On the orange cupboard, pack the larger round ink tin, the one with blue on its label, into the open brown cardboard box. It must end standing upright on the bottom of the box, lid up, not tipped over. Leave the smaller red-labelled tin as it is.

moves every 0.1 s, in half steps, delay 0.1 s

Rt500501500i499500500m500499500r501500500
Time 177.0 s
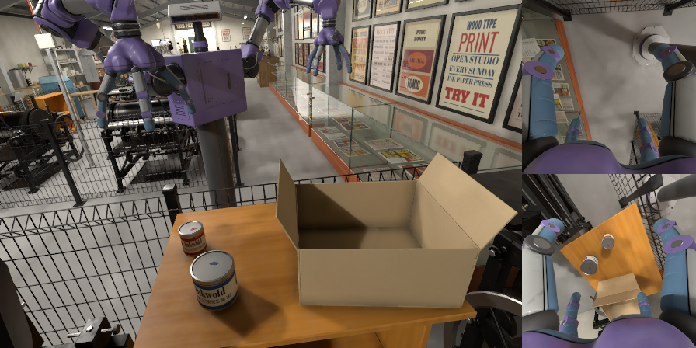C526 R424539428500600500594500535195t500390679i609500679m500609679r391500679 L577539603500600500432500426195t500610679i610500679m500390679r390500679

R505504494500502497500t500505500i495500500m500495500r505500500
R512508483504504492500
R521518469508508487500t500504500i496500500m500496500r504500500
R533526455511514479500t500503500i496500500m500496500r504500500
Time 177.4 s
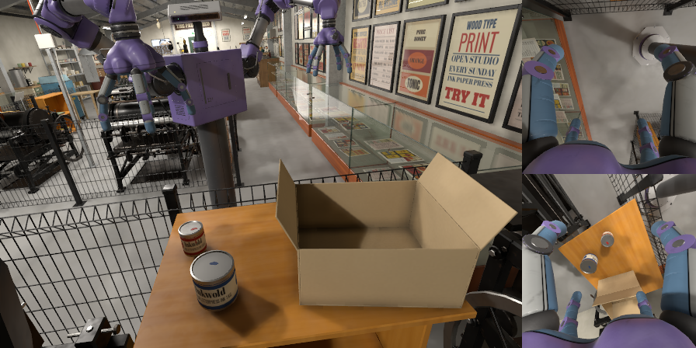C526 R426541424505600503594494532189t500396679i604500679m500604679r396500679 L577539603500600500432500426195t500610679i610500679m500390679r390500679

R542532446512518473500t500503500i496500500m500496500r504500500
R545536441513518470500t500503500
R544536439511520469500t500501500i501500500m500501500r499500500
R544538439510520467500t500508502i487500503m500487503r513500503
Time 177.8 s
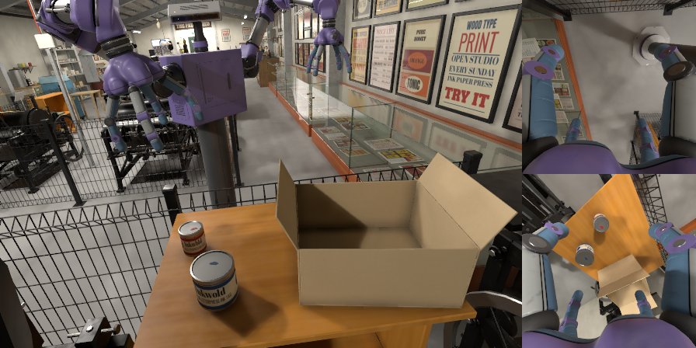C526 R437549411530595511594469516182t500399679i601500679m500601679r399500679 L577539603500600500432500426195t500610679i610500679m500390679r390500679

R542540440510520467500t500501500i499500500m500499500r501500500
R540540444509522468500t500509501i485500502m500485502r515500502
R538540448506522468500t500498499i503500499m500503499r496500499
R535540453505522466500t500497499i506500498m500506498r494500498
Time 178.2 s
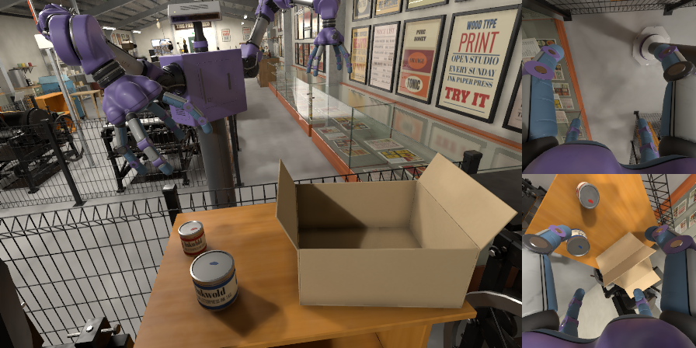C526 R446557400549586511587450501165t500406680i591500681m500591681r409500681 L577539603500600500432500426195t500610679i610500679m500390679r390500679

R532540456505522466500
R530538460505522466500
R526536465505522466500
R523534470503522468500
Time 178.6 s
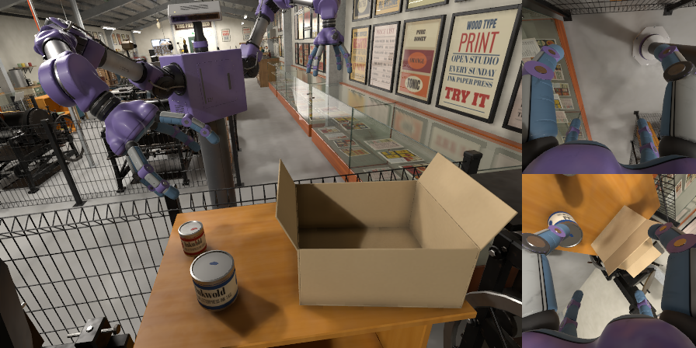C526 R453565390572570504569429485179t500401679i600500679m500600679r400500679 L577539603500600500432500426195t500610679i610500679m500390679r390500679

R519534473501524469500
R519530475501526469500
R517528479501526469500
R514524482501526469500
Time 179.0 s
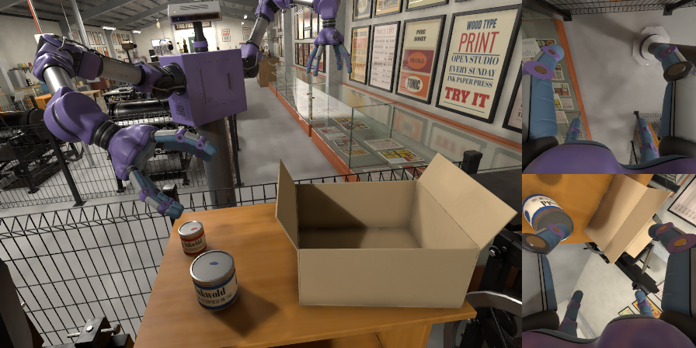C526 R457571385585552490548417473180t500400679i600500679m500600679r400500679 L577539603500600500432500426195t500610679i610500679m500390679r390500679

R511522484503526470500
R511522484502528473500
R510522487502530473500
R510520490503530475500
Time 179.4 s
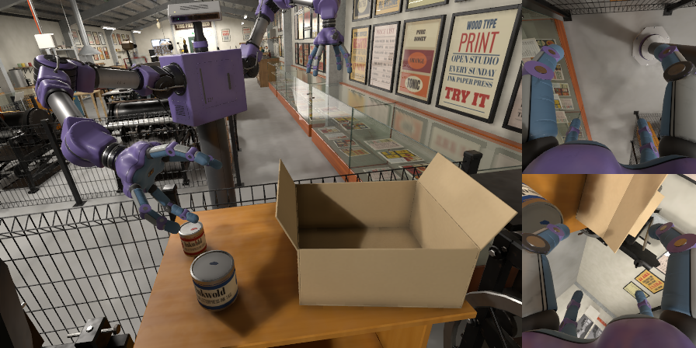C526 R459575380589535472524410464180t500400679i600500679m500600679r400500679 L577539603500600500432500426195t500610679i610500679m500390679r390500679

R511518492505530476500
R512516493505532476500
R511516494506532478500
R511516494507532480500
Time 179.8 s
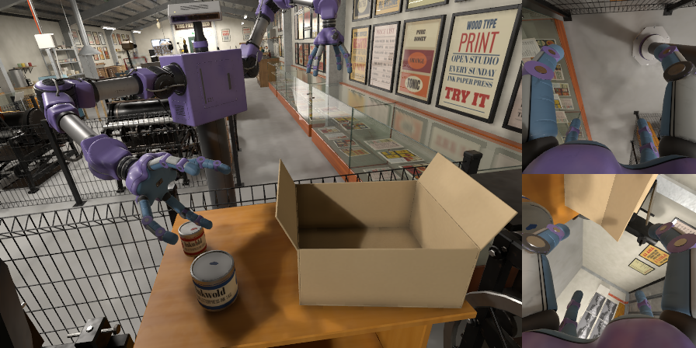C526 R460578378586524455503409458180t500400679i600500679m500600679r400500679 L577539603500600500432500426195t500610679i610500679m500390679r390500679

R511514494508534481500
R512512496511534482500
R510510497512532483500
R509508498512532483500
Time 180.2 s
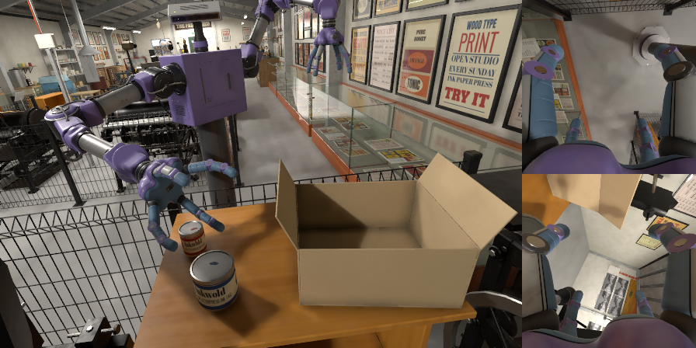C526 R462581377575518437481414453180t500400679i600500679m500600679r400500679 L577539603500600500432500426195t500610679i610500679m500390679r390500679

R507506500515532484500
R506506498516532485500
R506506498518530487500
R504504499518530487500
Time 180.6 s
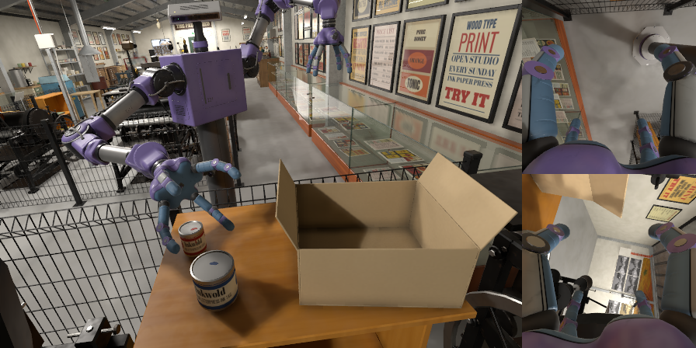C526 R463582376559519422458425450180t500400679i600500679m500600679r400500679 L577539603500600500432500426195t500610679i610500679m500390679r390500679

R503500500520530487500
R500500500523530490500
R500500500524528492500
R500498500527528492500
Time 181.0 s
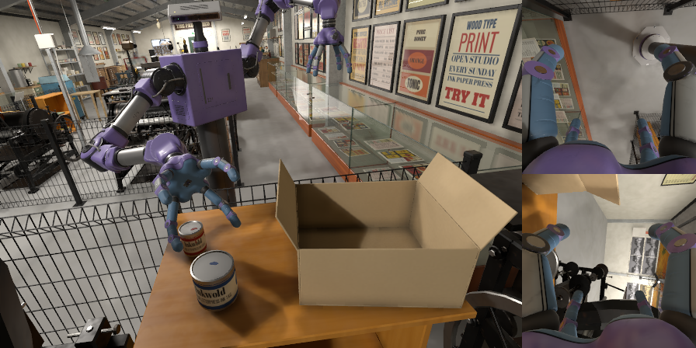C526 R462582375544529415441437449180t500400679i600500679m500600679r400500679 L577539603500600500432500426195t500610679i610500679m500390679r390500679

R500498500529526495500
R501500502532522499500
R500502500533520500500
R499504498534518502500
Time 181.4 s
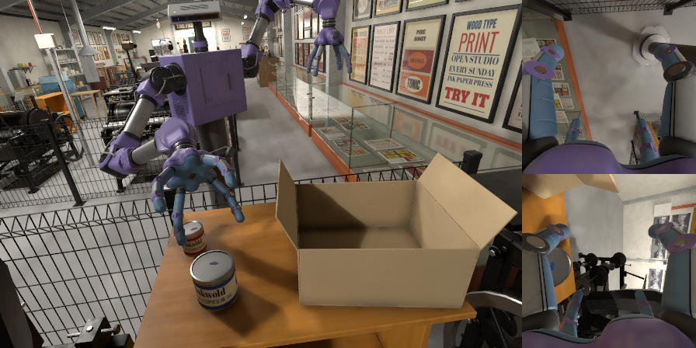C526 R462583376531548418432451446180t500400679i600500679m500600679r400500679 L577539603500600500432500426195t500610679i610500679m500390679r390500679

R499506498535514503500
R498510497535514503500
R498514497536512505500
R499518496538512504500
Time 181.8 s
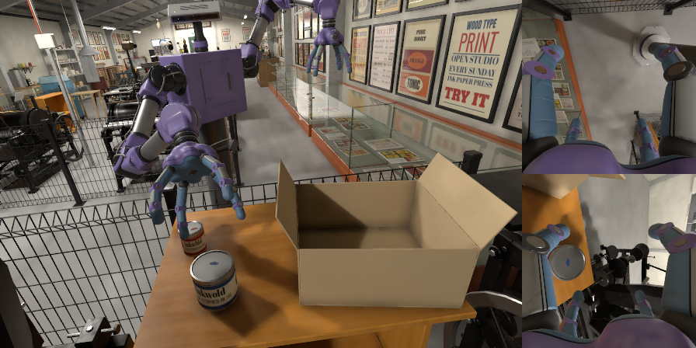C526 R461586376524566429428463442180t500400679i600500679m500600679r400500679 L577539603500600500432500426195t500610679i610500679m500390679r390500679

R498524497538512504500
R498532497536512505500
R498540497536514505500
R499546498535514503500
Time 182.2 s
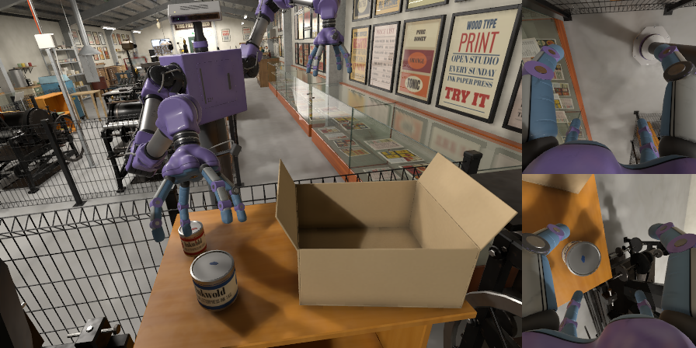C526 R461593376516584448423478440180t500400679i600500679m500600679r400500679 L577539603500600500432500426195t500610679i610500679m500390679r390500679

R497550500535514503500
R498554501532514503500
R498546501527510502500
R498534501518506501500
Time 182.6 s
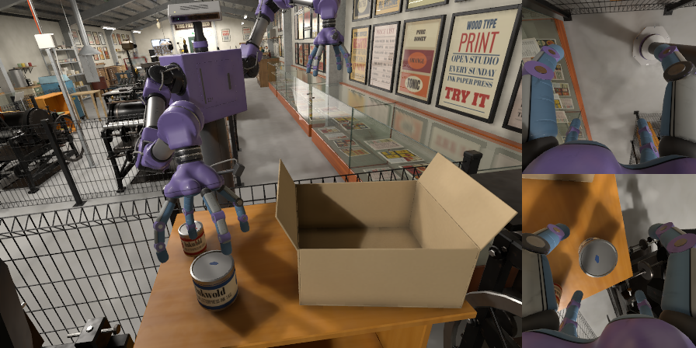C526 R460605377511595470417492444180t500400679i600500679m500600679r400500679 L577539603500600500432500426195t500610679i610500679m500390679r390500679

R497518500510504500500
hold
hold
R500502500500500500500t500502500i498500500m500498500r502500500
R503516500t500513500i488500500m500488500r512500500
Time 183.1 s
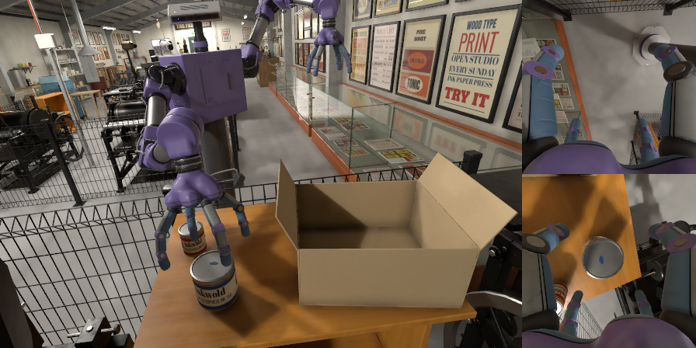C526 R460607377511596473417494445179t500401679i600500679m500599679r400500679 L577539603500600500432500426195t500610679i610500679m500390679r390500679

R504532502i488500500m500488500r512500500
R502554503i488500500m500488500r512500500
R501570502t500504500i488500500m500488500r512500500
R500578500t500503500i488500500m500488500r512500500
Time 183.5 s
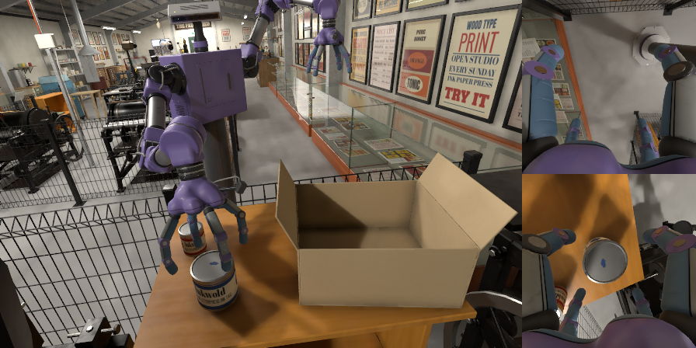C526 R460616377511596473417494445154t500413679i587500679m500587679r413500679 L577539603500600500432500426195t500610679i610500679m500390679r390500679

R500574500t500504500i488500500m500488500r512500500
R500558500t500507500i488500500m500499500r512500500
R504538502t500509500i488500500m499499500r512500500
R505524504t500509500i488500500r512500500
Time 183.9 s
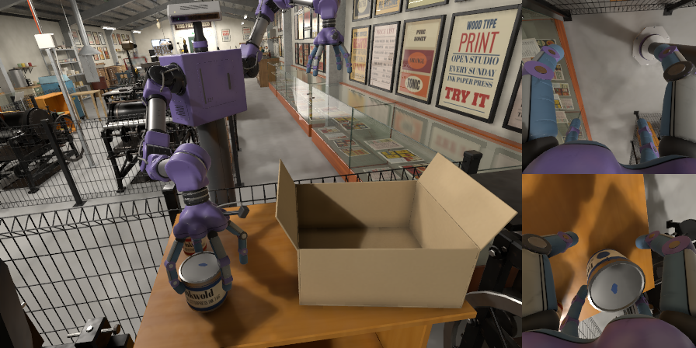C526 R460630377510596473417493445148t500421679i570500679m501589678r428500679 L577539602500600500432500426195t500610679i610500679m500390679r390500679

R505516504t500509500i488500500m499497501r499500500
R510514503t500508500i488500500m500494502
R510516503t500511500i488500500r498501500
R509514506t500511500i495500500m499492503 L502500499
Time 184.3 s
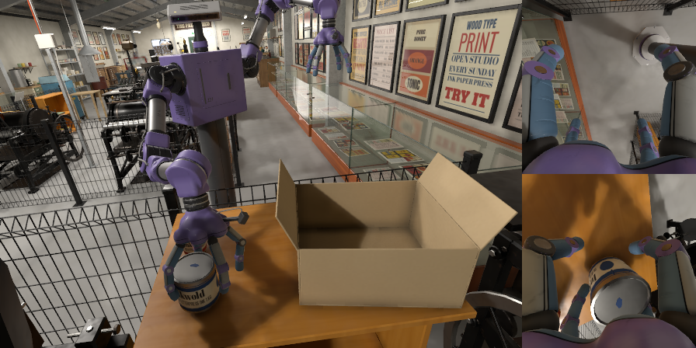C526 R459632376510596472417493445148t500431679i558500679m501598676r427499679 L577539603500600500432500426195t500610679i610500679m500390679r390500679

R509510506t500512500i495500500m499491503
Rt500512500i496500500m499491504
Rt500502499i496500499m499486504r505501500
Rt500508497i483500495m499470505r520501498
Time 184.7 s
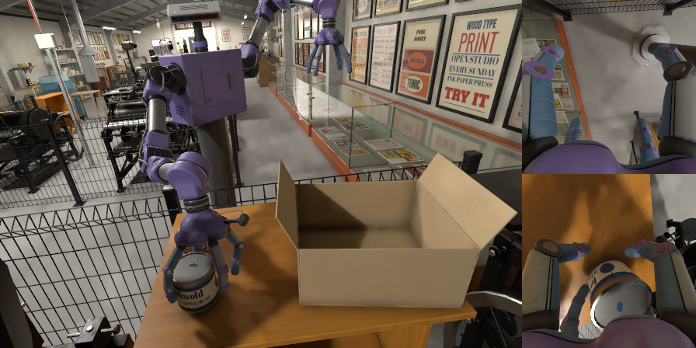C526 R459633377510596472417493445135t500446679i551500679m502601676r426499679 L577539603500600500433500426195t500610679i610500679m500390679r390500679

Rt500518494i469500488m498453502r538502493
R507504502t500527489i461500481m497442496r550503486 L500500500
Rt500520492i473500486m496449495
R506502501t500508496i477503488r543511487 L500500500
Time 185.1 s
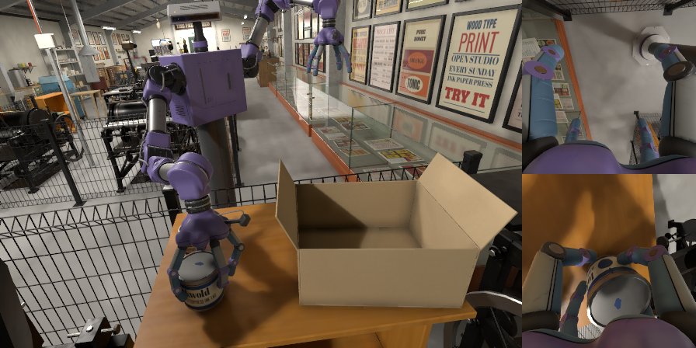C526 R460633377510596473417493445093t500467670i533495673m507580679r434488678 L577539603500600500432500426195t500610679i610500679m500390679r390500679

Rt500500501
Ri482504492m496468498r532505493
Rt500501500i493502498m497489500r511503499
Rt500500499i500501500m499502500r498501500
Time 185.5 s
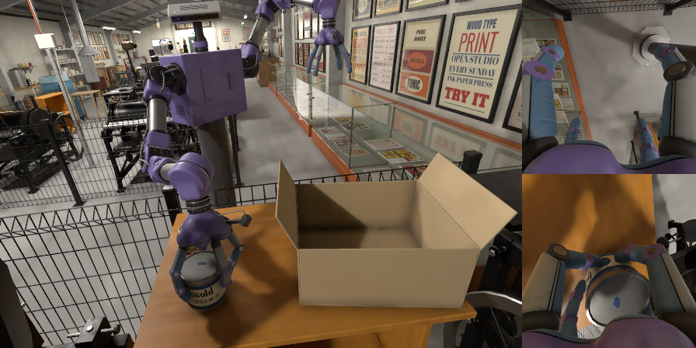C526 R460633377510596473417493445091t500468671i534493673m509578679r436486677 L577539603500600500432500426195t500610679i610500679m500390679r390500679

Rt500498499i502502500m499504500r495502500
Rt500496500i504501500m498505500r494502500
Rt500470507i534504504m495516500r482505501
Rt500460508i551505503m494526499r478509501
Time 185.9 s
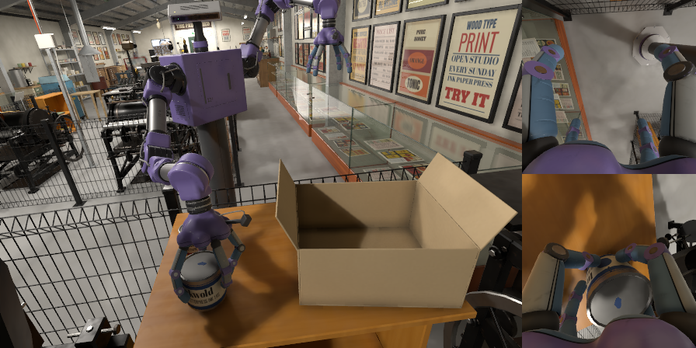C526 R460634377511596473417494445100t500464670i538494674m508584679r431488677 L577539603500600500432500426195t500610679i610500679m500390679r390500679

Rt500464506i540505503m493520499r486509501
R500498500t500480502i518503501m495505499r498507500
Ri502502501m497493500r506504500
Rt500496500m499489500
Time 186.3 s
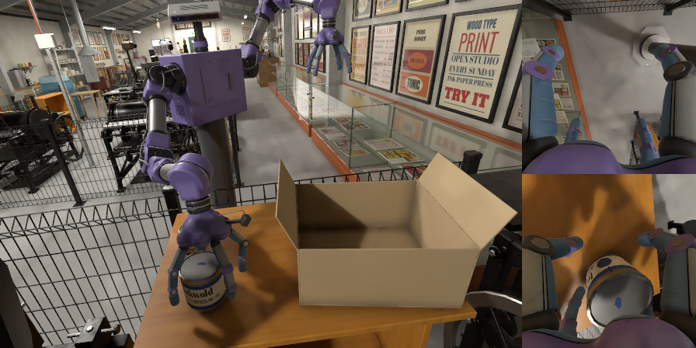C526 R460633377511596473417494445161t500423679i581499678m500604679r415498679 L577539603500600500432500426195t500610679i610500679m500390679r390500679

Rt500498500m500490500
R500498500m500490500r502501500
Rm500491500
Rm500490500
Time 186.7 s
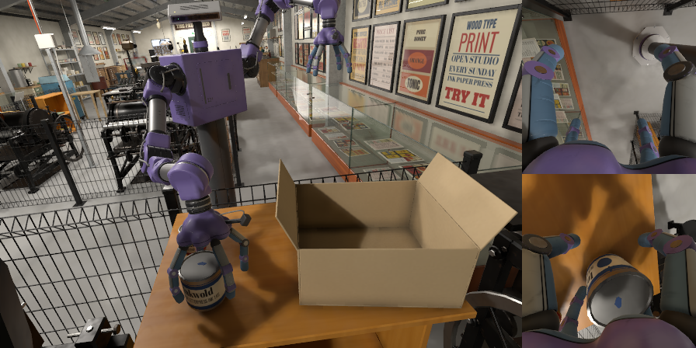C526 R460633377511596473417494445150t500421679i580500679m500591679r420500679 L577539603500600500432500426195t500610679i610500679m500390679r390500679

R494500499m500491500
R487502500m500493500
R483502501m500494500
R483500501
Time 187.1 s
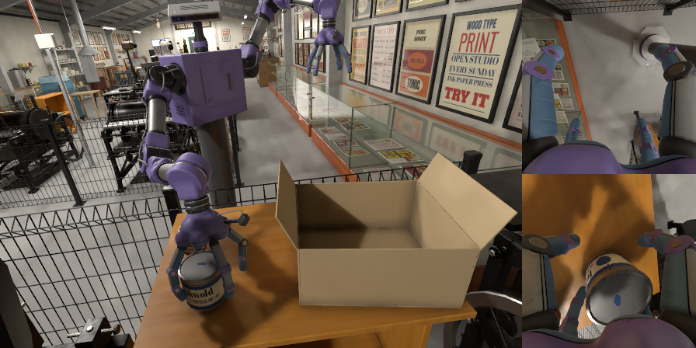C526 R459633377511596473417494445141t500420679i580500679m500582679r420500679 L577539603500600500432500426195t500610679i610500679m500390679r390500679

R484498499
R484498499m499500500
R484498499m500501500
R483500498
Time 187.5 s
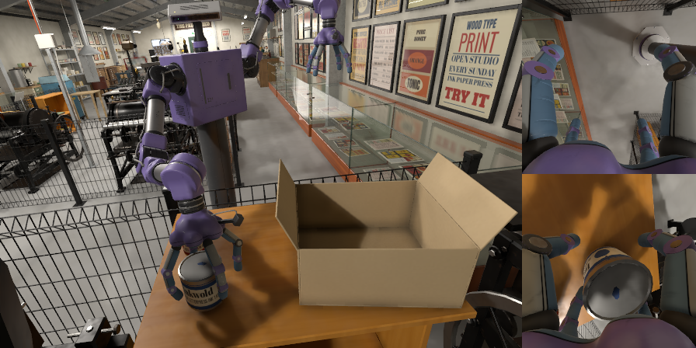C526 R455633377511596473417494445139t500420679i580500679m500579679r420500679 L577539603500600500432500426195t500610679i610500679m500390679r390500679

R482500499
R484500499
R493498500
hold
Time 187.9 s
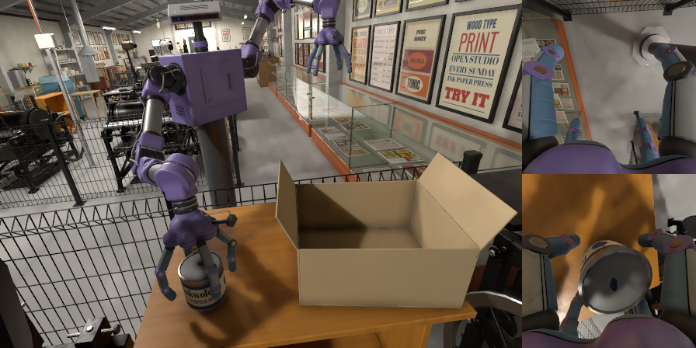C526 R452633377511596473417494445140t500420679i580500679m500580679r420500679 L577539603500600500432500426195t500610679i610500679m500390679r390500679

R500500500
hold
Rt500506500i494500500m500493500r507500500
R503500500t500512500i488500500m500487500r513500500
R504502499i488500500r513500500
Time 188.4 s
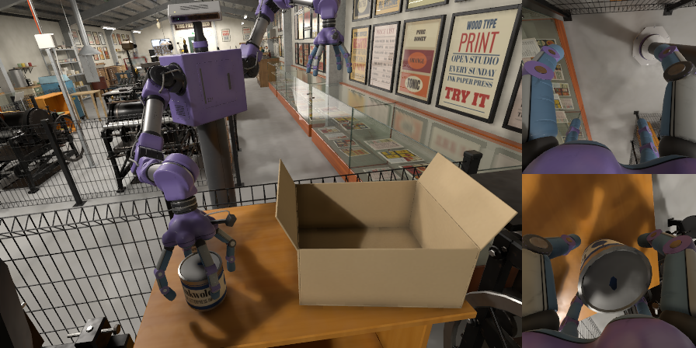C526 R452633377511596473417494445128t500426679i575500679m500574679r426500679 L577539603500600500432500426195t500610679i610500679m500390679r390500679

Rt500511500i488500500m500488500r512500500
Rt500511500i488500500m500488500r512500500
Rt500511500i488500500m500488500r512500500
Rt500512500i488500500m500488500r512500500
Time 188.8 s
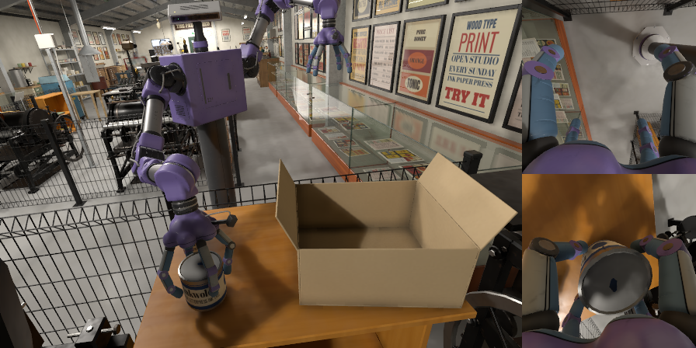C526 R452633377511596473417494445101t500440679i563500679m500560679r438500679 L577539603500600500432500426195t500610679i610500679m500390679r390500679

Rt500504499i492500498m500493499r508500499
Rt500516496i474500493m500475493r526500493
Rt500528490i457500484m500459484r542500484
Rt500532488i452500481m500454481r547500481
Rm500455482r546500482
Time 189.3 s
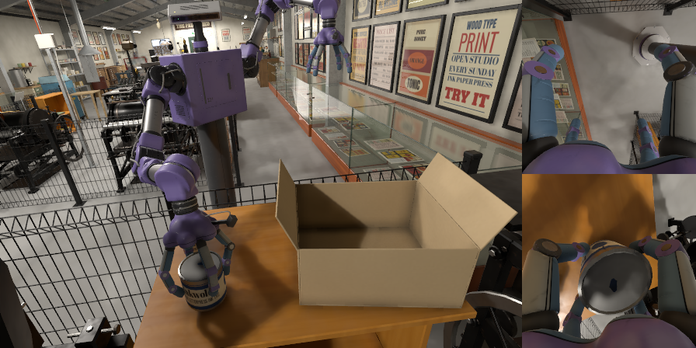C526 R452633377511596473417494445097t500442678i561500679m500559678r440500679 L577539603500600500432500426195t500610679i610500679m500390679r390500679

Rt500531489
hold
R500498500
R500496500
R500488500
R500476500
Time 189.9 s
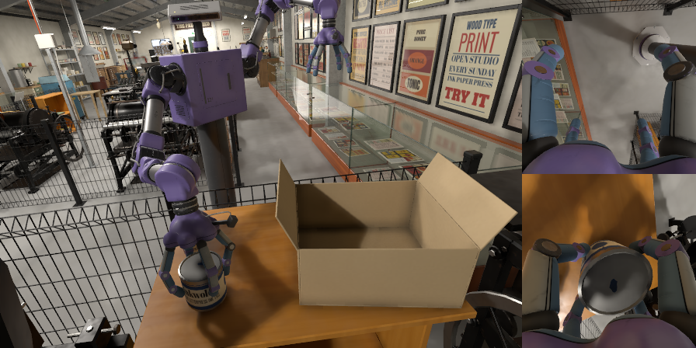C526 R453633377510596474417494445097t500442678i561500678m500559678r440500679 L577539602500600500432500426195t500610679i610500679m500390679r390500679

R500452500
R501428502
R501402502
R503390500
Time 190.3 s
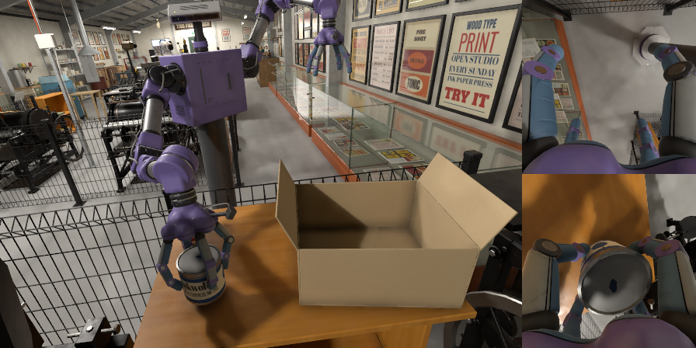C526 R453624377511596473417494445097t500442678i560500678m500559678r440500679 L577539603500600500432500426195t500610679i610500679m500390679r390500679

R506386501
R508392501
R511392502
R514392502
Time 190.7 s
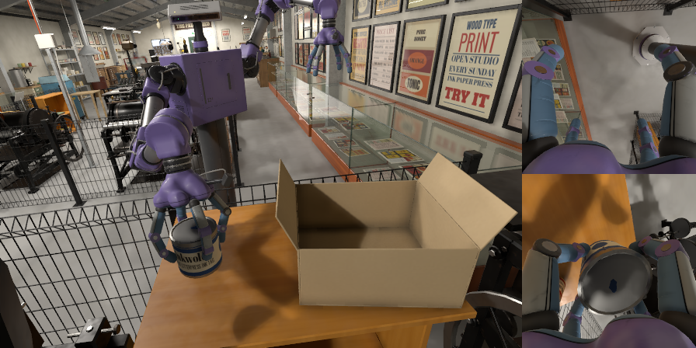C526 R454601377511596473417494445097t500442678i560500678m499559678r440500679 L577539603500600500432500426195t500610679i610500679m500390679r390500679

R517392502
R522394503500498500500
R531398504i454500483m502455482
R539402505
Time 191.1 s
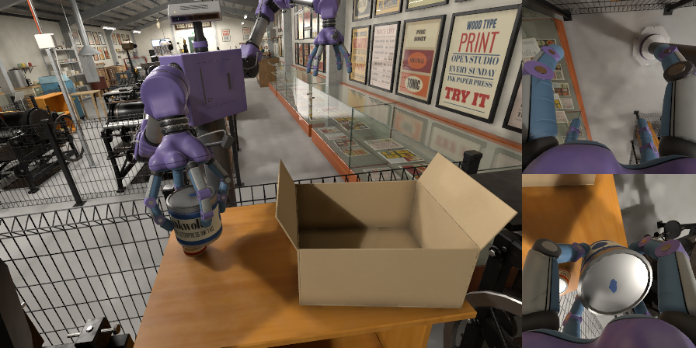C526 R458580377511596473417494444097t500442678i560500678m499559678r440500679 L577539602500600500432500426195t500610679i610500679m500390679r390500679

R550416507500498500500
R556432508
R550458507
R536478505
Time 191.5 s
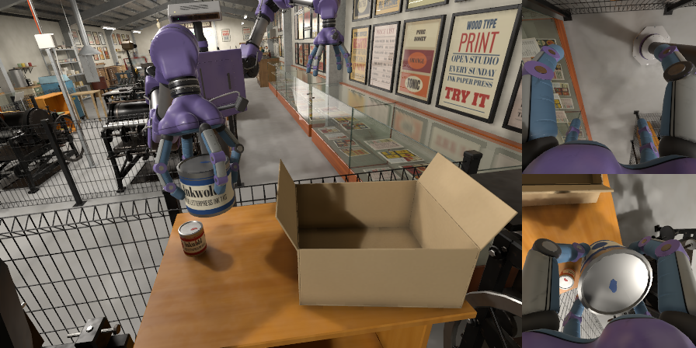C526 R469565378512596474418494443097t500442678i560500678m500559678r440500679 L577539603500600500432500426195t500610679i610500679m500390679r390500679

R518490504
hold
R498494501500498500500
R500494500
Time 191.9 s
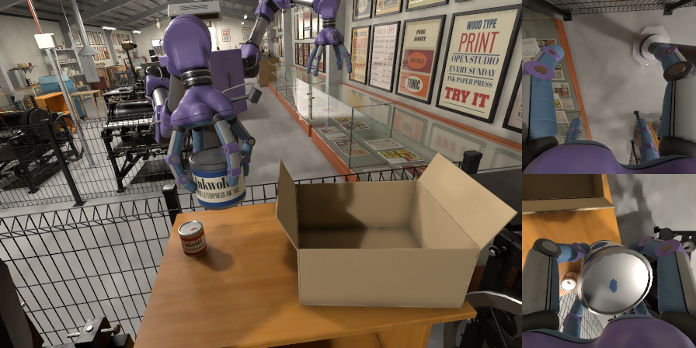C526 R472564379512596474418494443097t500442678i560500678m500559678r440500679 L577539602500600500432500426195t500610679i610500679m500390679r390500679

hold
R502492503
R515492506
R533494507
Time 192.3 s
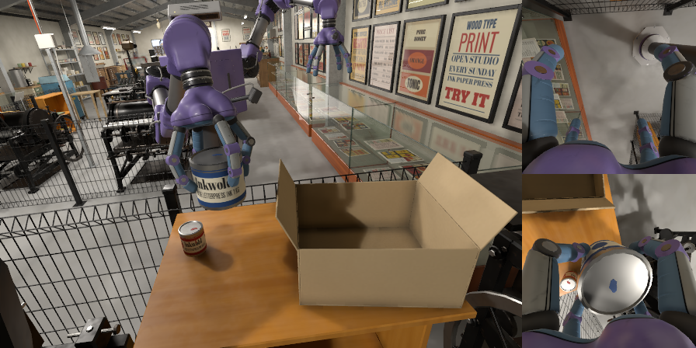C526 R473564379512596474418494443097t500442678i560500678m500559678r440500679 L577539602500600500432500426195t500610679i610500679m500390679r390500679

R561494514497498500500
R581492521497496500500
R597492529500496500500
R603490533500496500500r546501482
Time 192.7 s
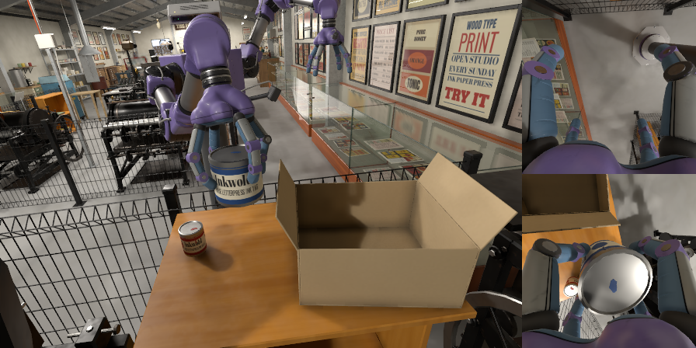C526 R487564382512596474419494441097t500442678i560500678m500559678r440500679 L577539603500600500432500426195t500610679i610500679m500390679r390500679

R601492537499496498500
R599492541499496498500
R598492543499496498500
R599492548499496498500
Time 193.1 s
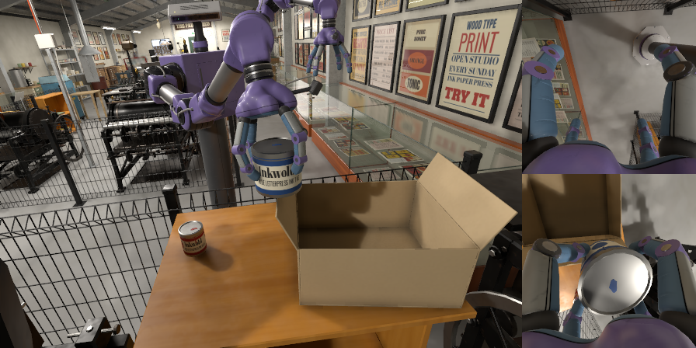C526 R511564390513596474421494439097t500442678i560500678m500559678r440500679 L577539602500600500432500426195t500610679i610500679m500390679r390500679

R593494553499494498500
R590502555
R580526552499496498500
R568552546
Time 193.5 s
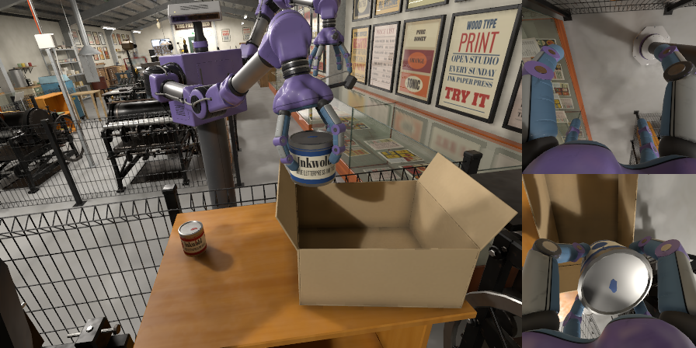C526 R529566399514596474423494437097t500442678i560500678m500559678r440500679 L577539603500600500432500426195t500610679i610500679m500390679r390500679

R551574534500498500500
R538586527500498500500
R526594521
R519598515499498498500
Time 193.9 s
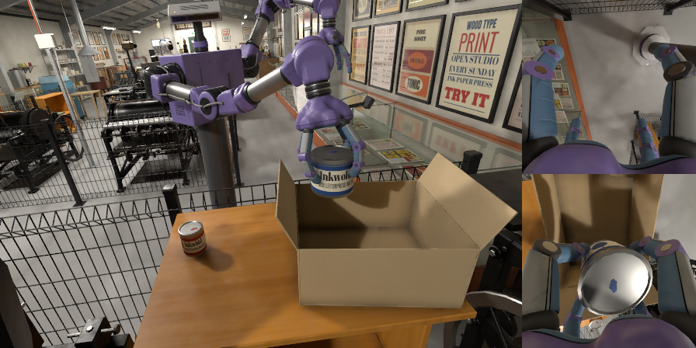C526 R539584406513596475424494436097t500442678i560500678m500559678r440500679 L577539603500600500432500426195t500610679i610500679m500390679r390500679

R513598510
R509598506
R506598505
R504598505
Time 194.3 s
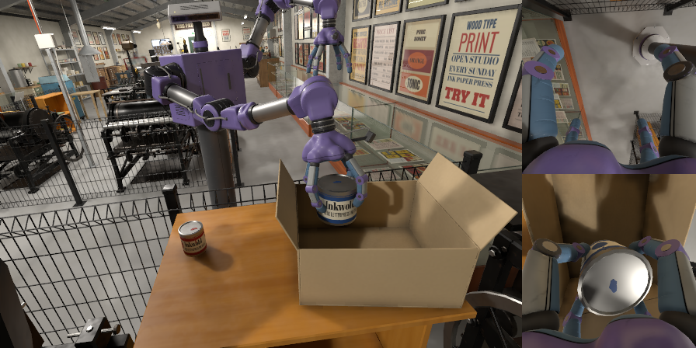C526 R542606408514596474424494435097t500442678i560500678m500559678r440500679 L577539603500600500432500426195t500610679i610500679m500390679r390500679

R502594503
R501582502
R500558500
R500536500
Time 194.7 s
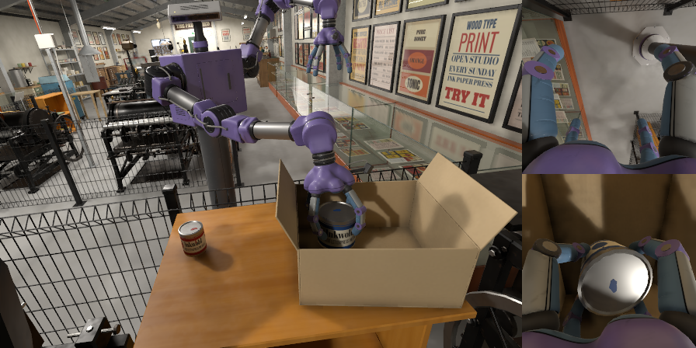C526 R542627408514596475424494435097t500442678i560500678m500559678r440500679 L577539602500600500432500426195t500610679i610500679m500390679r390500679

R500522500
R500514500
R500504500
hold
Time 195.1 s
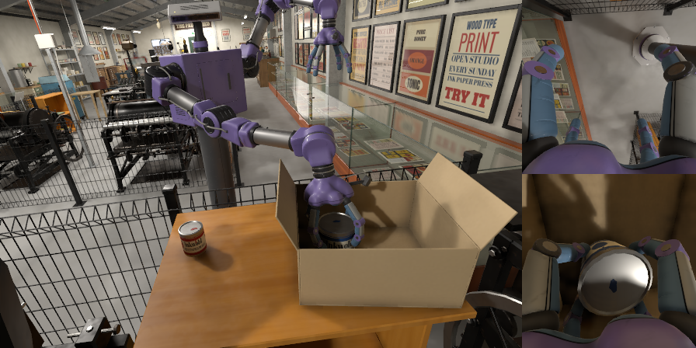C526 R542632408514596474424494435097t500442678i561500678m500559678r440500679 L577539603500600500432500426195t500610679i610500679m500390679r390500679

hold
R500500500t500516496i475501494m501475493r525500493
Rt500499500i499500500m500499500r501500500
R500498500t500498500i502500500m500502500r498500500
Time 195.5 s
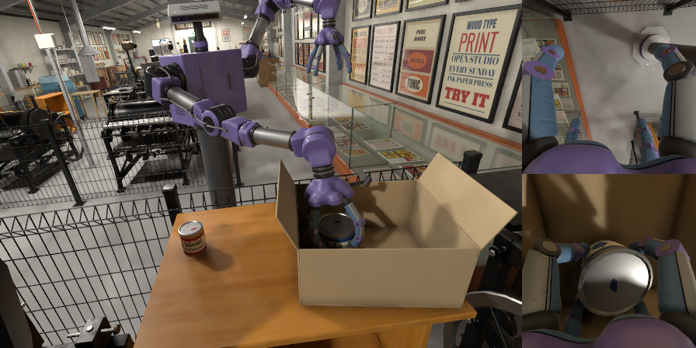C526 R543632408514596475424494435099t500441678i562500679m500560679r440500679 L577539603500600500432500426195t500610679i610500679m500390679r390500679

R500496500t500496500i503500500m500504500r496500500
Rt500490500i509500500m500510500r490500500
R500496503t500476500i522500499m500523500r477500500
R500486503m500522500
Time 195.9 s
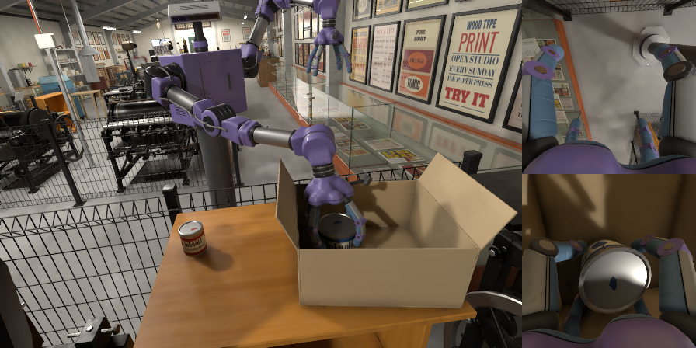C526 R543631408514596474424494435122t500429679i572500679m500571679r429500679 L577539603500600500432500426195t500610679i610500679m500390679r390500679

R500470500i513500500m500514500
R500446500t500496500i504500500r495500500
R498424501
R498408501
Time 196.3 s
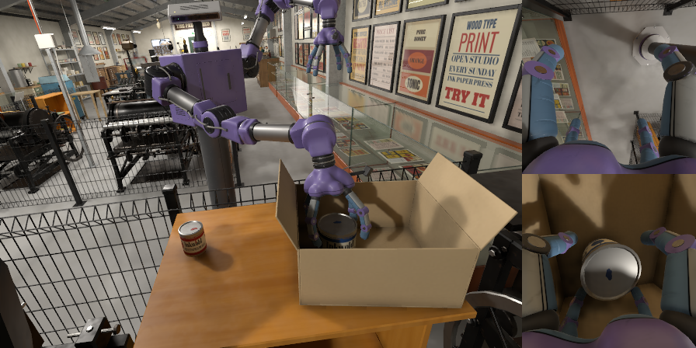C526 R543618408515595474424494435149t500415679i585500679m500584679r415500679 L577539603500600500432500426195t500610679i610500679m500390679r390500679

R500402500
R500398500
R500396500
R500398500
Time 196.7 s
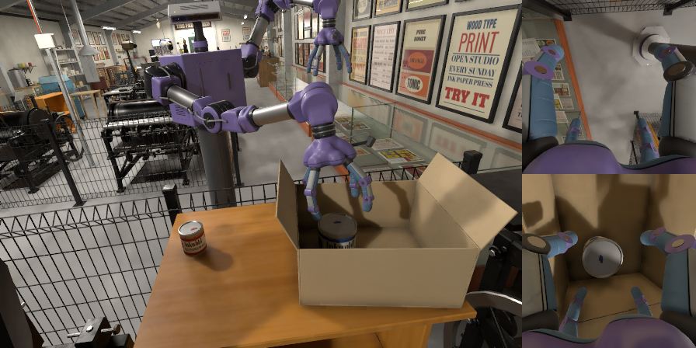C526 R543596408515595474424494435150t500415679i585500679m500584679r415500679 L577539603500600500432500426195t500610679i610500679m500390679r390500679

R500400500
R498406501
R499414498
R499434498
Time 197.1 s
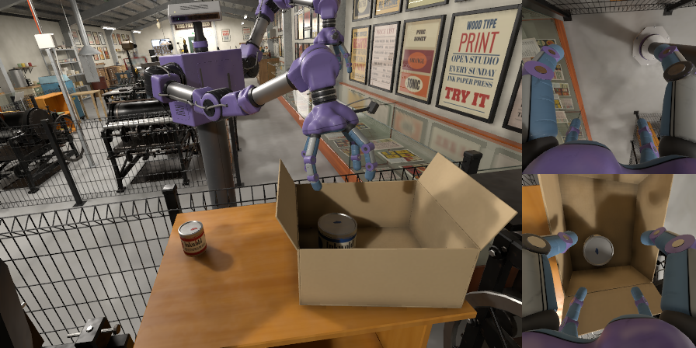C526 R543576408514595474424494435150t500415679i585500679m500584679r415500679 L577539603500600500432500426195t500610679i610500679m500390679r390500679

R500456500
R501480502
hold
hold
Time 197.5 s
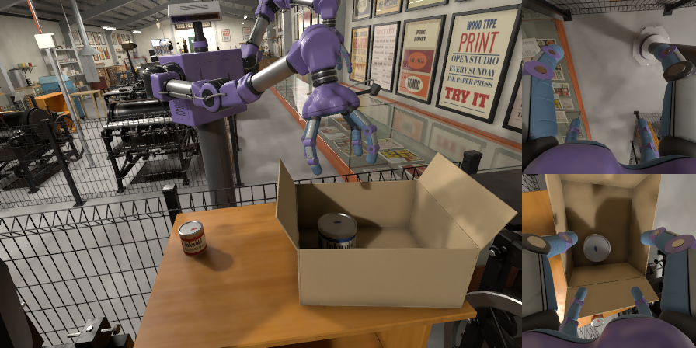C526 R543572408514596474424494435150t500415679i585500679m500584679r415500679 L577539603500600500432500426195t500610679i610500679m500390679r390500679

hold
hold
hold
hold
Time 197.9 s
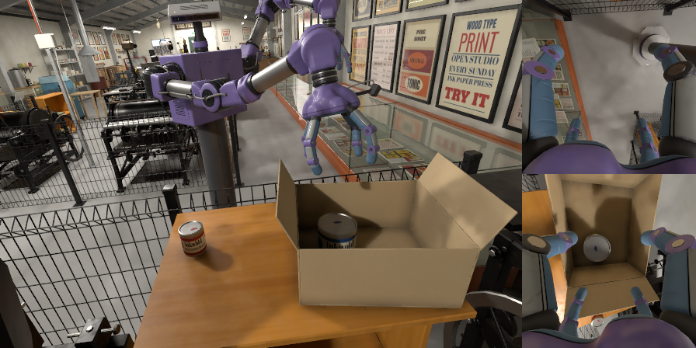C526 R543572408514596474424494435150t500415679i585500679m500584679r415500679 L577539603500600500432500426195t500610679i610500679m500390679r390500679

hold
hold
hold
hold
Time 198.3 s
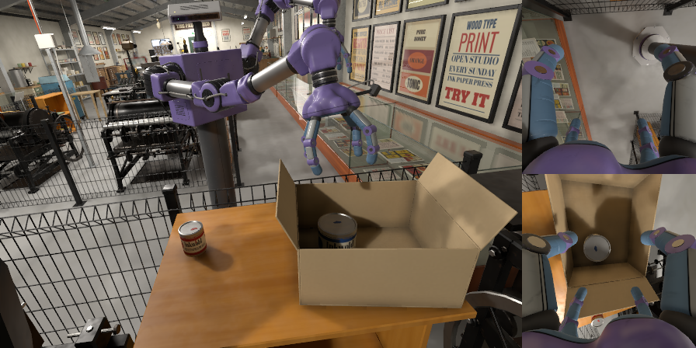C526 R543572408514596474424494435150t500415679i585500679m500584679r415500679 L577539603500600500432500426195t500610679i610500679m500390679r390500679

done
